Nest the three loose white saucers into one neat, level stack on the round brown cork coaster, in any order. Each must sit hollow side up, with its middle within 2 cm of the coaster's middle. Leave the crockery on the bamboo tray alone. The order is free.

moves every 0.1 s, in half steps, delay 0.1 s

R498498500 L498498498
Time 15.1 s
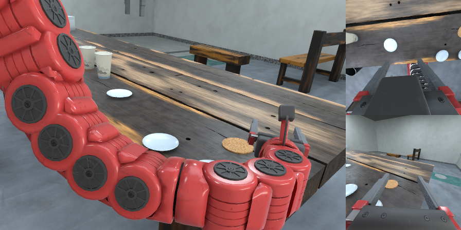C523 R563566395530507595595502470080e493560329 L464520524500600500568500426080e425458495

L500508512502506498500
L503526528506518498492e506528508
L499552546510530496500e502548514
L494576556512542496483e494562516
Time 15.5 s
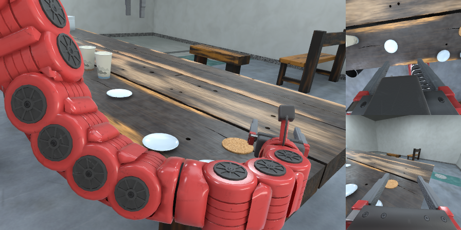C523 R563566396530507595595502470080e492560329 L465522526501600501564500423078e425459496

L484594557514548496500e480572515
R498496498e502500502 L474604551516552496490e464576507
Re500500502 L463610537518552495500e452594497
Re502502504 L457612525520552495490e442600486
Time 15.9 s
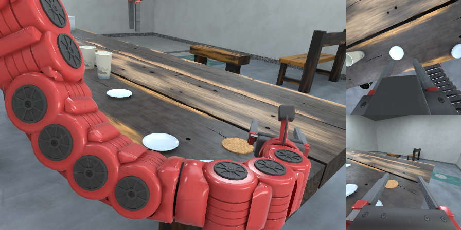C523 R563566396530507595595502470080e492560329 L463536535504600507544505410053e423469498

Re500502504 L460596511518546497500e445594480
Re502502506 L470568507514534498500e461574479
L486538500510526498500e485568478
Re502496498 L496520502510520498500e509576472
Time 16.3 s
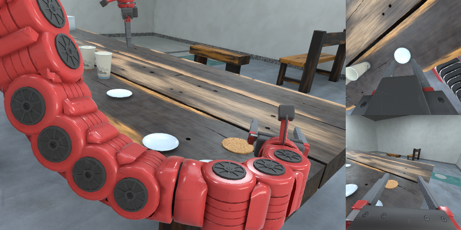C523 R563565395530507595595502470080e492560329 L457551537507599514522512403043e415483496

L490520498e529592461
L482526497504508500500e533586459
L478532493502506500500e529572463
L478532495502508502500e525556469
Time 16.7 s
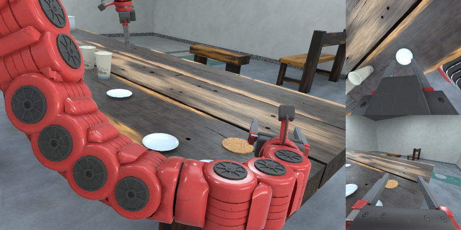C523 R563566396530507595595502470080e493560329 L456554538509598517515516402043e417494491

L484526494502510500500e523546473
L482532495504514502490e527548467
L474548493508522502500e534564447
L464572489512532504484e542582431
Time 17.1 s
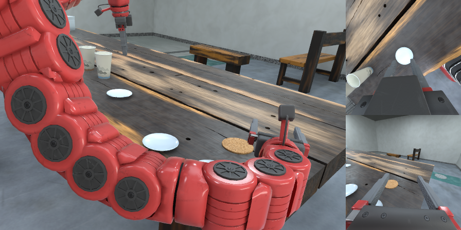C523 R563566396530507595595502470080e493560329 L454558537510598518509517402033e420503486

L456592485516540504500e544600419
L447608480518546505493e538610417
L445616478522548509500
L447618478524550509500
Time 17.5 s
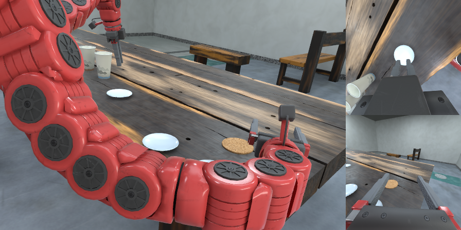C523 R563566395530507595595502470080e493560329 L448572535515596523489524404016e426516475

L455616477524548511500
L461614479524546511500e484600436
L474596485520536509500e483586452
R498498500 L482578491514524506500
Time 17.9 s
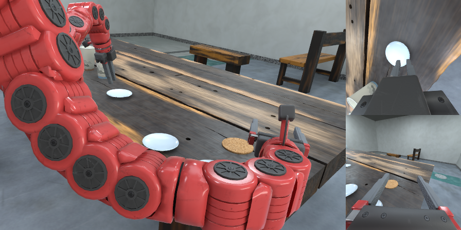C523 R563566395530507595595502470080e493560329 L441590532517594530464534413016e426531464

L492556492
L494540496
hold
L498508500
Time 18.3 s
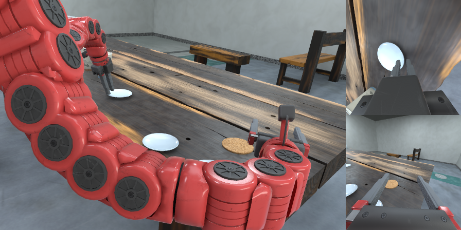C523 R563566396530507595595502470080e493560329 L440600531517593533457537418016e423540459

hold
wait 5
L496496498
hold
hold
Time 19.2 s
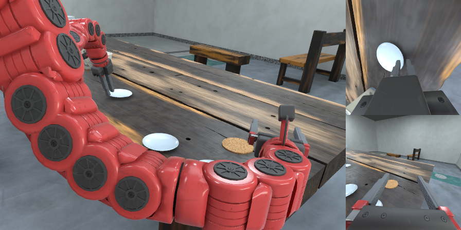C523 R563566396530507595595502470080e493560329 L440600531517593533457537418016e423541459

L498498500
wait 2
L502508504
L506518508
L508526512
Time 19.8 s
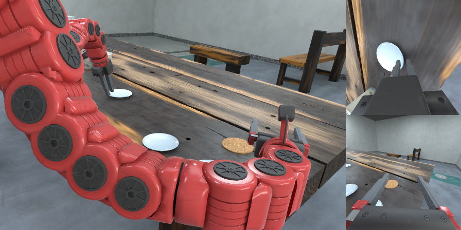C523 R563566396530507595595502470080e493560329 L440601531517593533457537418016e423541459

L508526514
L506518514
L502512512
hold
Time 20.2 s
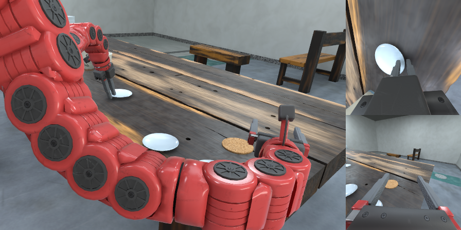C523 R563566396530507595595502470080e493560329 L441605533517593533457537418016e422543461

hold
hold
L498498500500500500484
hold
hold
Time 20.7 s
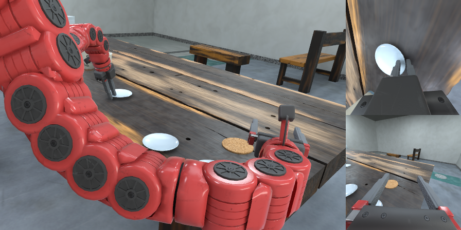C523 R563566396530507595595502470080e493560329 L442605534517593533457537418016e421543462

hold
hold
hold
R488506496496502514500 L502490500512500494500
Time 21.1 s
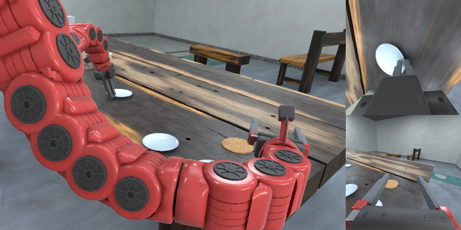C523 R563566395530507595595502470080e493560329 L441605534518592534457538418009e421543462

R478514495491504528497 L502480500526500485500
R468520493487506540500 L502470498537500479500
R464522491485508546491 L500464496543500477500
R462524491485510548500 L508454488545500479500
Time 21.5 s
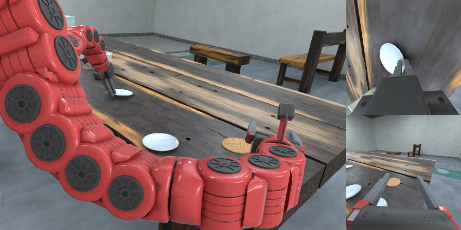C523 R560567395530514594594511469077e490560327 L442602534523587543460549423007e422545455

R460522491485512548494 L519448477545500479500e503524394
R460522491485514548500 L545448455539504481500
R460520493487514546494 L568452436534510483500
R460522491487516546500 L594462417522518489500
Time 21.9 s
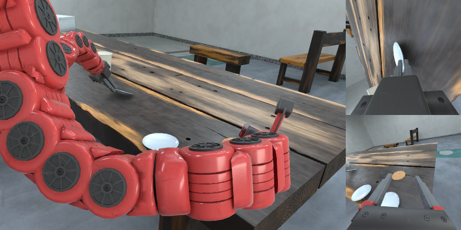C523 R555571394530529591587532461065e485557324 L445595531533572561467570437005e422548440

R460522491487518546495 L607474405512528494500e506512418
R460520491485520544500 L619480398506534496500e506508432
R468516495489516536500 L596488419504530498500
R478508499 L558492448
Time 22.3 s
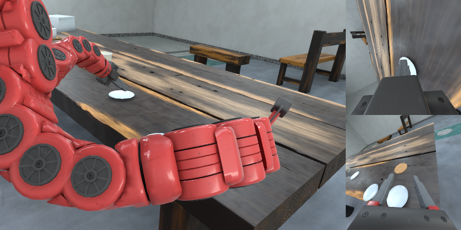C523 R549575392530543585572548451054e481553320 L460591518544564563463577447000e424549426

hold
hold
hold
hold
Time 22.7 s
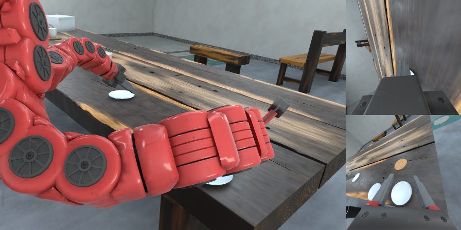C523 R547576392529548583565554446054e480551319 L467590512549563560459577451000e424550422

R488506498496508512462 L488492506500500500510
R476516497491514524500 L478486513498498502509
R466522493487522536500 L465488521490496506500
R462524493485524540500 L457494525480494511500
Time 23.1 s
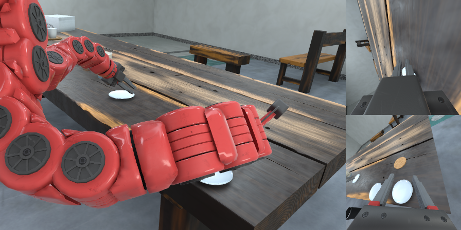C523 R545578392529552580559557442044e480549318 L466589513549564560459577451008e424550423

R460522493485526540500e492466492 L451504529472492515504
R458524493483528541500e494476500 L449508532471490519508
R458524491483530541500e492488506 L447514530469488519500
R458524489483530539500e494494510 L447516528469488521500
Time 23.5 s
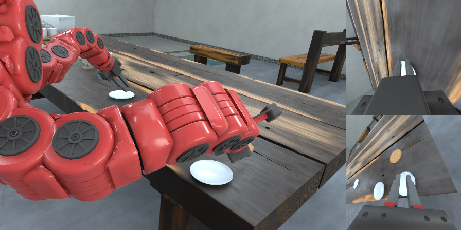C523 R539582391527564572537562431016e478544316 L459590517541574553456567440016e425547431

R460526489483532539500e496490510 L447516530471488521500
R462526489485534536500e500486510 L447520530471488521500
R462528491483536535500e502490516 L449520530471488521500
R464528491483536535500e505492518 L449526528471488521500
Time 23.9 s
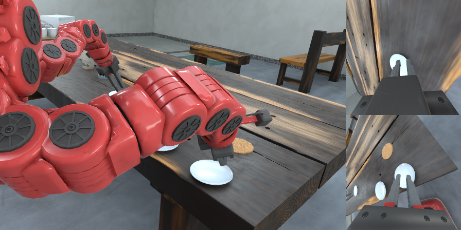C523 R533586390525575561512560421016e477542318 L452593522529585543454552428016e426544443

R464528493483536533500e509494522 L453526525476490517500
R468530495483538531500e513492524 L459524523484492510500
R470536495481538531500e515496530 L468524513490496506500
R474538497481538529500 L478516511
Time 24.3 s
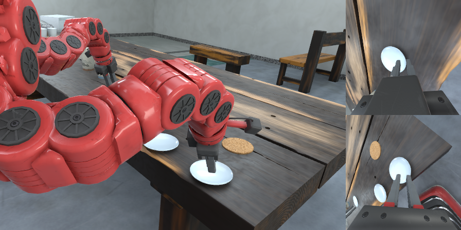C523 R528591389522584549486553416016e477541320 L445597526519592533454539420016e425543454

R480536501483538527500 L486514506
R486536502485534522500 L492512504
R490532502488524516500
R494526502492514508500 L498504500
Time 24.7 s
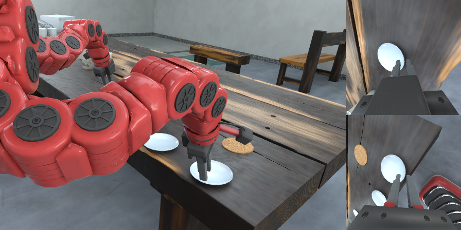C523 R525597389519591538463542417016e480541325 L443600527518593532454537419016e423544457

hold
hold
hold
hold
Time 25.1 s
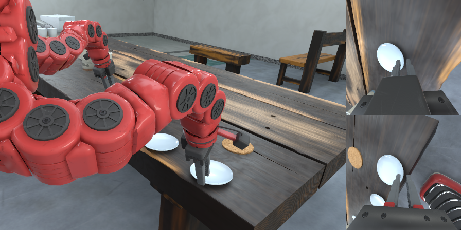C523 R525600389518592535458539418016e481542328 L443600527518593532454537419016e423544457

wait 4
R498496498
hold
hold
hold
R500508504 L500506502
R502518510 L502516504
R504526514 L502522510
R504526516 L504524514
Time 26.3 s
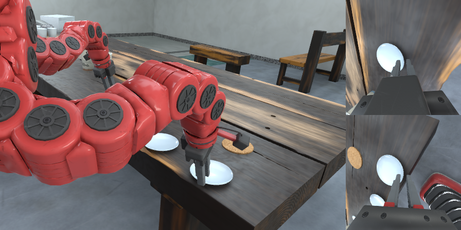C523 R525601390518592535458539418016e481543328 L443601527518593532454537419016e423545457

R504520514 L504516514
R502512512 L506512512
hold
hold
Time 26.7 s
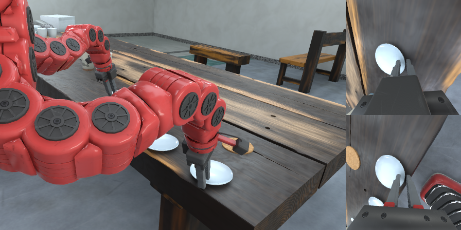C523 R526605392518592535458539418016e482544330 L444605530518593532454537419016e422546459

hold
R500498498500500500484 L498498498500500500484
hold
hold
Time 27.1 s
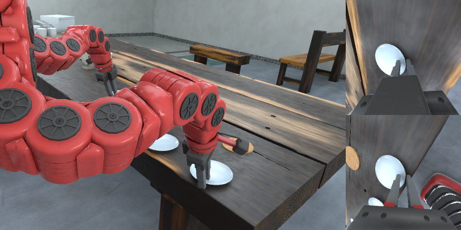C523 R526605392518592535458539418016e482545331 L444605530518593532454537419014e422546460

hold
L500502498498500500500
hold
hold
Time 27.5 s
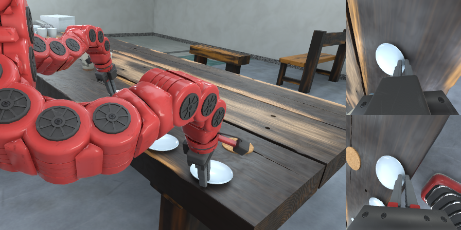C523 R526605392518592535458540418007e482545330 L444605530519593533455538419007e422546459

hold
L500488498512502494500
L502476498528502485500
L502466498539502479500
L502462496545500475500e495526400
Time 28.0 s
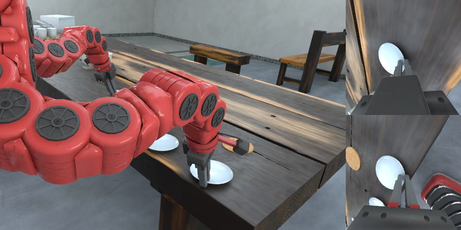C523 R526605392518592535458540418007e482545330 L445603530523589540456546423005e421547456

L512452486547500475500e499520392
L525444473547500475500e505514384
L553446450539506479500e511506384
L578452430532512483500e515500392
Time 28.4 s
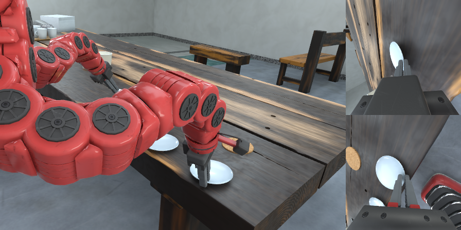C523 R526605392518592535458540418007e482545330 L447596528535573559464568437002e421550440

L601466409520524489500e517492405
L615474401510532494500
L623480394504536498500
L627486392502538498500e518490447
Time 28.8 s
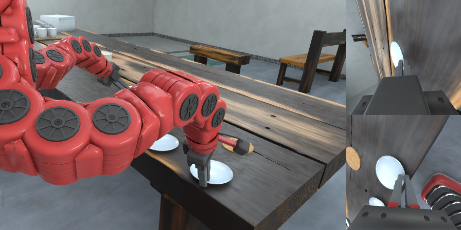C523 R526605392518592535458540418007e482545330 L462590515546564561461577449002e423549425

L629490392502540498500e521490453
L629494390500540498500e521490459
L627494392500540498500e521492467
L627496392500540498500
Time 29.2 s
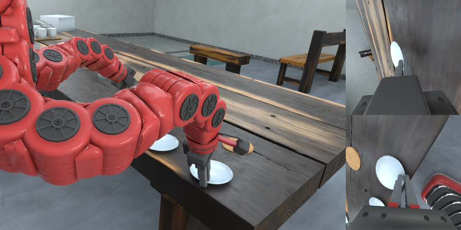C523 R526605392518592535458540418007e482545330 L482589498558564551452577458002e426548417

L627498390500542498500e516510486
L627500390500542498500
L625502390500542498500
L625502392500540498500
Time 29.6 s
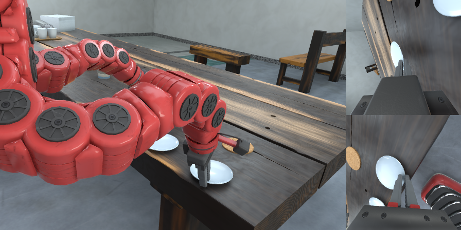C523 R526605392518592536458540418007e482545330 L502589482567564538444577469002e429548414

L625504390500540498500
L623504392500540498500
L623508390498538498500e545490517
L621508394500534498500
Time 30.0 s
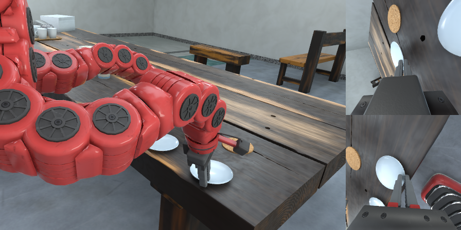C523 R526605392518592536458540418007e482545330 L521590465573564523439577482002e434548414

L617510396
L607510403500514498500
L586510419
L564510438
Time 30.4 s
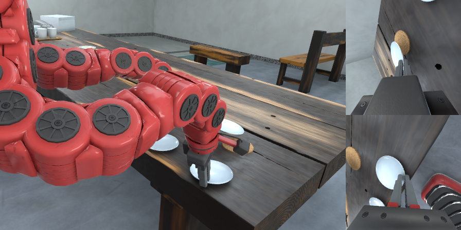C523 R526605392518592536458540418007e482545330 L539593449575564514437577489002e442546417

L541510459
L525510475
L514508488498500500500
hold
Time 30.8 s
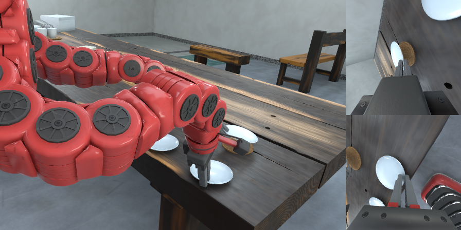C523 R526605392518592536458540418007e482545330 L547594443576563514437577490002e447546418

hold
hold
hold
L496508502
L494516504
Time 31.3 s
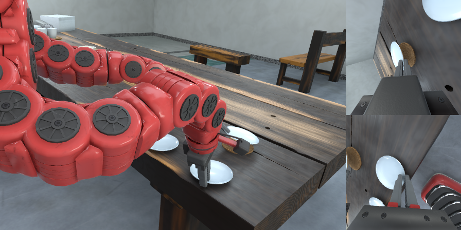C523 R526605392518592536458540418007e482545330 L547595442576564513437577489002e448545419

L494522504
L494520504
L496516502
L498510502500500500518
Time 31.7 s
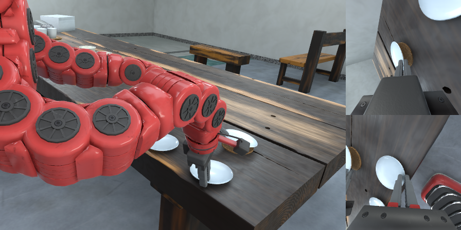C523 R526605392518592536458540418007e482545330 L547598443576564513437577489002e447547420

L498506500496500514500
L500500500495500528538
L500498500491500542500
L498496500491500546500
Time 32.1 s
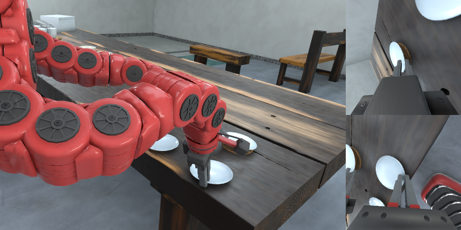C523 R526605392518592536458540418007e482545330 L547600443572568512433573488016e449546422

L496496502493500536500
L492494504497500524500
hold
hold
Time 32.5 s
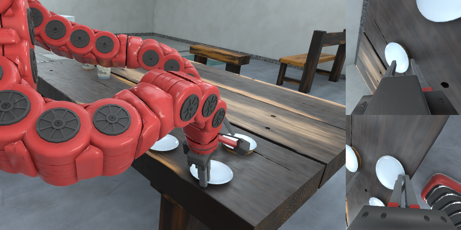C523 R526605392518592536458540418007e482545330 L547600443558581510420558486040e459535430

hold
hold
R498488500512500494500 L486482496
R498478500526500485500 L470464495
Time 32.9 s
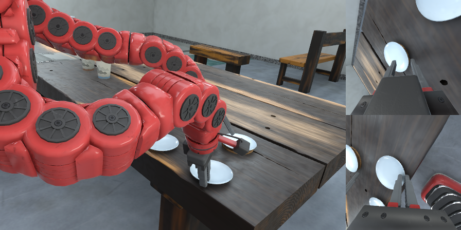C523 R526605392518592536458540418007e482545330 L547600443556583510419556486040e460533431

R496466500539500479500 L444448490500500502500e456506441
R496460498543500477500 L418438488500500504497e446498418
R500446508547502477500 L392446487498498508500
R511432522545506475500 L372460490496496514492
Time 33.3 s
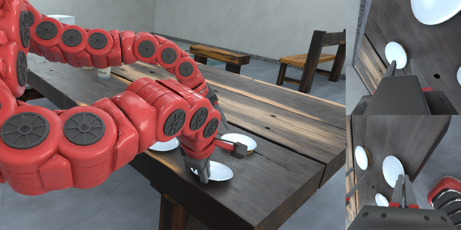C523 R526601392525583549462555426004e474546323 L541593441556583509418556487037e454535423

R523434547537514479500e462522501 L360482492497494520500e451498405
R534442575528524483500e491522534 L354496490497494522493e452514421
R549456603518534487500e518532573 L354502486497496522500e450522435
R556470620510540494500 L355504484497496522494
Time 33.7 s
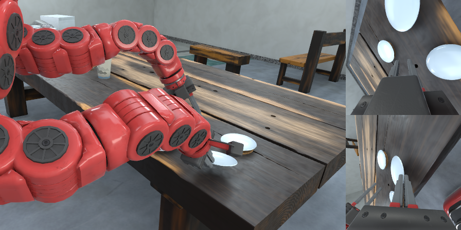C523 R529592398537568563466573441002e467549321 L521589440550586508415550484022e445534408

R562480634506544496500 L357512482497496522500
R564488636504546498500e545542665 L357522480497496522500
R560500632502544498500e549524659 L367534482499496520500
R556508624500540498500e554502644 L384540485499498518500
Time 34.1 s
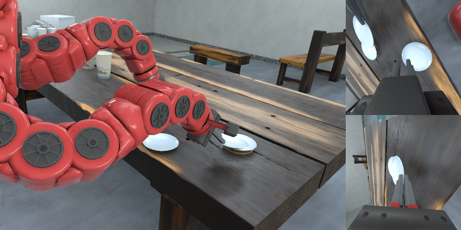C523 R539589417551564557457576452002e473555340 L500590438541591507411542481016e436537399

R543510607500528498500e553486612 L412542491
R532510583e544482583 L438540494
R520510553e531484549 L464532497
R513510532e521488529 L480526497
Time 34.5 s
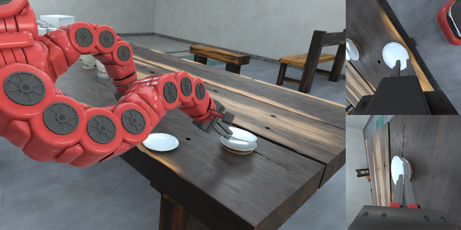C523 R547592434560564547449577460002e481555359 L485596436535594507409535480016e428541395

R507504518e512492516
Re506496508 L494510498
hold
hold
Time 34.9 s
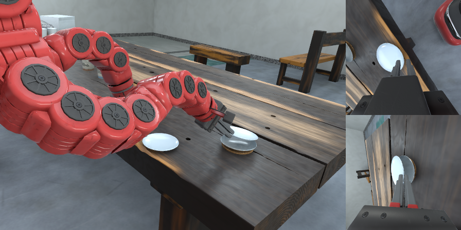C523 R549593438561564546449577461002e484553362 L482600436534594507408534480016e427542394

R498498500
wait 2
R500504498 L500504502
R504512498e506498498 L504512502
R504518496e508498498 L508520504
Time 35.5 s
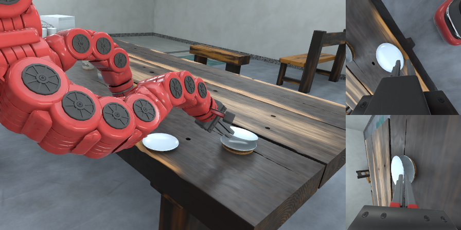C523 R549594438561564546449577461002e484553362 L482600436534594507408534480016e426542394

R504520498e508496498 L512522504
R502514498e506496498 L512518504
R500510500500500500518e508492500 L512512502500500500484
R500506498492502508500e518478511 L508506502
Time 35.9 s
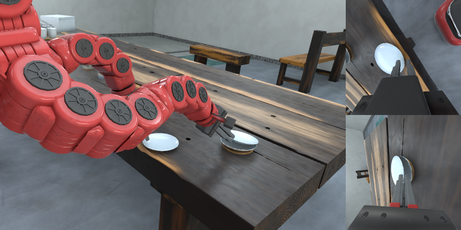C523 R550597438561564547449577461002e485553362 L484604436533594507408534480016e427544396

R500502498483502521538 L504502500
R498500500475502533500
R496496504471500537500
R494498500475498533500
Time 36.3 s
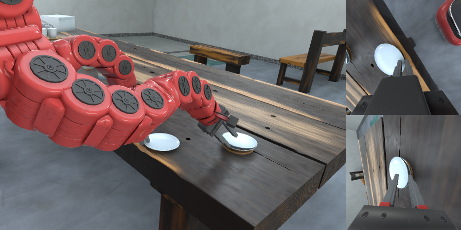C523 R551598438556571542443570457034e489549365 L486605436534594507408534480008e428544396

hold
hold
R496494500
hold
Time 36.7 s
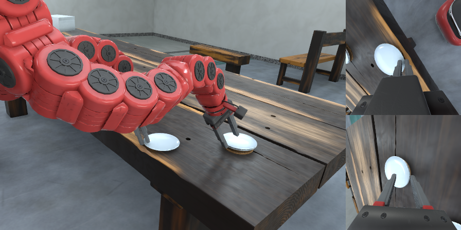C523 R550598438545582534435557450040e494544371 L486605437534594507408535480008e428544396

hold
R496482492 L500488500504500486500
R493466480500502500500 L500476500507500470500e449512476
R499446458498506504500 L498466498509500456500e421522468
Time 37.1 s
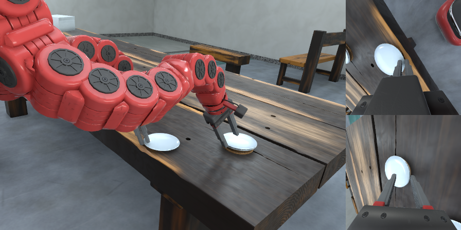C523 R550598438545583534434556450040e494544372 L486605437535593507409536480007e427544396

R508436438496512508507 L498458498510500450500
R528434421494518512500 L504450502512500448500
R543440409492522514523 L518440505512500448500e419528482
R555452400490524516500 L544438509513500452500e450528495
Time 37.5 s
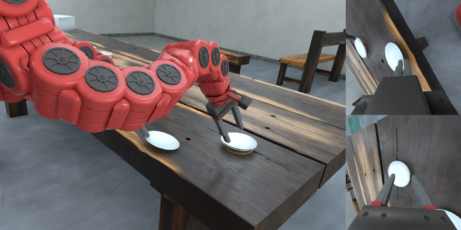C523 R551589430544584531431554452047e496538366 L486599436557582511420558483004e415547391

R559460400490524516512 L574442510511500458500e488524506
R555468410490522514500 L606452511507502470500e541510519
R546478421492520512504 L628466514e581500534
R534484439494516508500 L645476516502504492500e605490547
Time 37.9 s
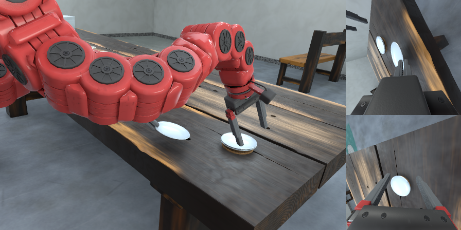C523 R560583415540589522421546459073e502532362 L495591438573566515435575487003e411550391

R525488457496512506500e516492498 L651482518
R517492469496508504500 L651488520500504496500
R509494478496506502500 L651492518
R506496486 L647496518500504496500
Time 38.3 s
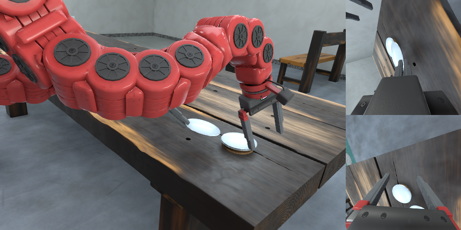C523 R565581407538591517416542464077e505529360 L519589439575564515437577488003e428549398

L635504518
L606510515
L578510514
L548510509
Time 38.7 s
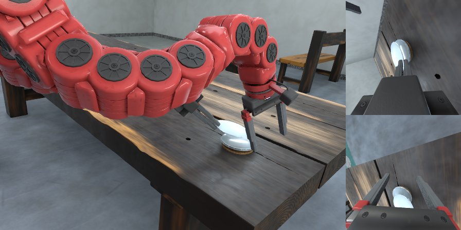C523 R566581405538591515416541465077e506529360 L541590442576564514437577489003e443547412

L526510507
L512506502
hold
hold
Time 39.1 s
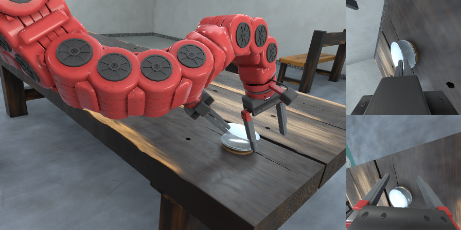C523 R566581405538591515416541465077e506529360 L547592443576563514438577489003e447546418

hold
hold
L498506500
L496516500
L496522500
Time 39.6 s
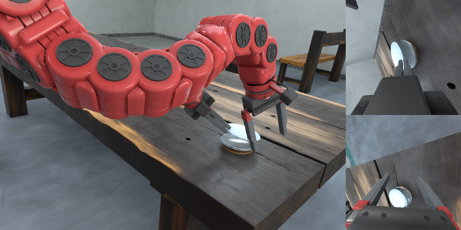C523 R566581405538591515416541465077e506529361 L548592443576563513438577489003e448546418

L496522500
R496496500 L496516500
L498510500500500504517
L498504500496500516500
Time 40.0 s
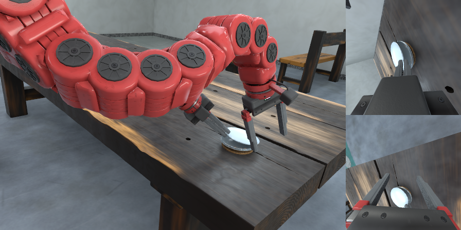C523 R566581405538591515416541465077e506529360 L548596443576563513438578489003e447548419

L498502498493500530537
R498498500 L500498500491500542500
L498496500491500546500
L494496502493500536500
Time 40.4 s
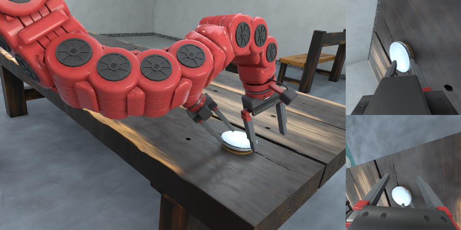C523 R566581405538591515416541465077e506529360 L548597443569572512429570487040e452543423

hold
hold
hold
hold
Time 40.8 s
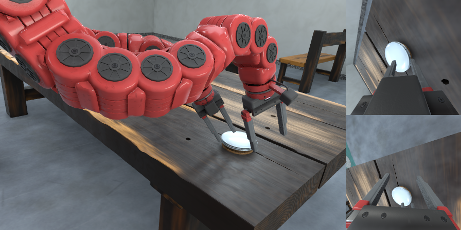C523 R566581405538591515416541465077e506529360 L548597443557582510420558485040e459535428

L498498500500500502500
hold
hold
L496498498
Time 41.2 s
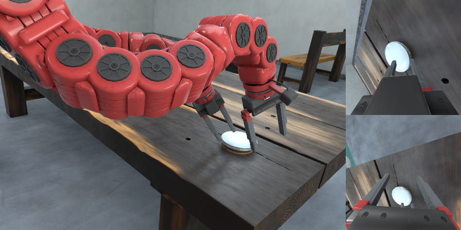C523 R566581405538591515416541465077e506529360 L548597443556582510419557485040e460534429

hold
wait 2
L496498498
hold
hold
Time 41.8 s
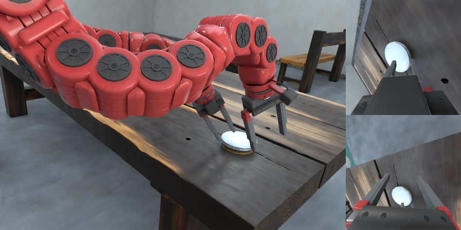C523 R566581405538591515416541465077e506529360 L548597443556582510419557485040e460534429

hold
L498496500
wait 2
L488478498
L476456499500500502507
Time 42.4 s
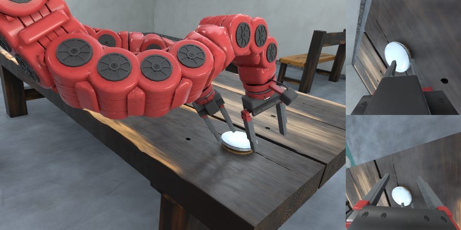C523 R566581405538591515416541465077e506529360 L547597443556582510419557485040e460534429

L460426505498498508500
L448404514496496516524
L439402522497494520500
L437410522497494522515
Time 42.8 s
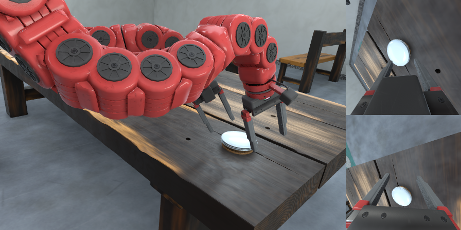C523 R566581405538591515416541465077e506529360 L542587443552585509417553484068e457533425

L445430522497496518500
L456446515496496514504
L466464511498498512500
L474476509
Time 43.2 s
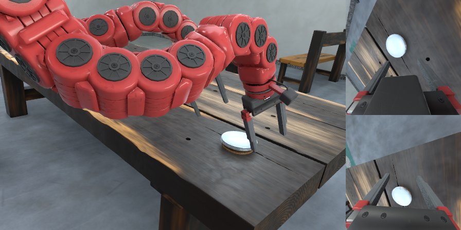C523 R566581405538591515416541465077e506529360 L534576446545589509413545481080e458526423

L482486507
L488492504
hold
L496496500
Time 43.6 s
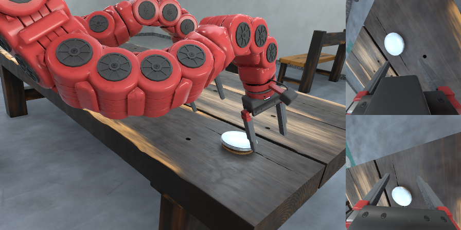C523 R566581405538591515416541465077e506529360 L531574447542590509412543481080e458524423

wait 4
L498498502
hold
hold
hold
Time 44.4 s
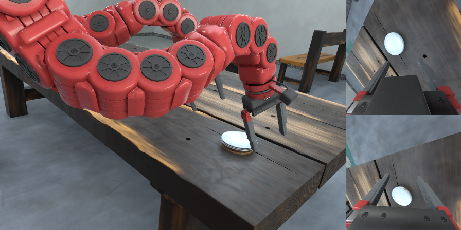C523 R566581405538591515416541465077e506529360 L532574447542590509412543481080e458524423

hold
hold
hold
hold
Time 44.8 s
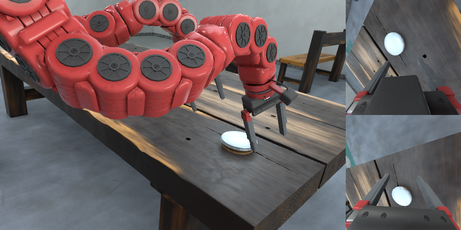C523 R566581405538591515416541465077e506529360 L532574448542590509412543481080e458524423

hold
hold
hold
hold
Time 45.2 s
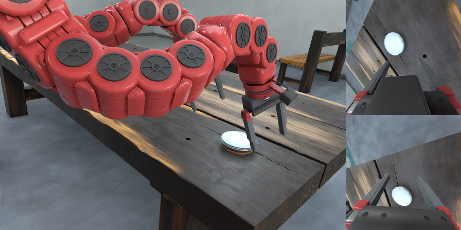C523 R566581405538591515416541465077e506529360 L532574448542590509412543481080e458524423

done
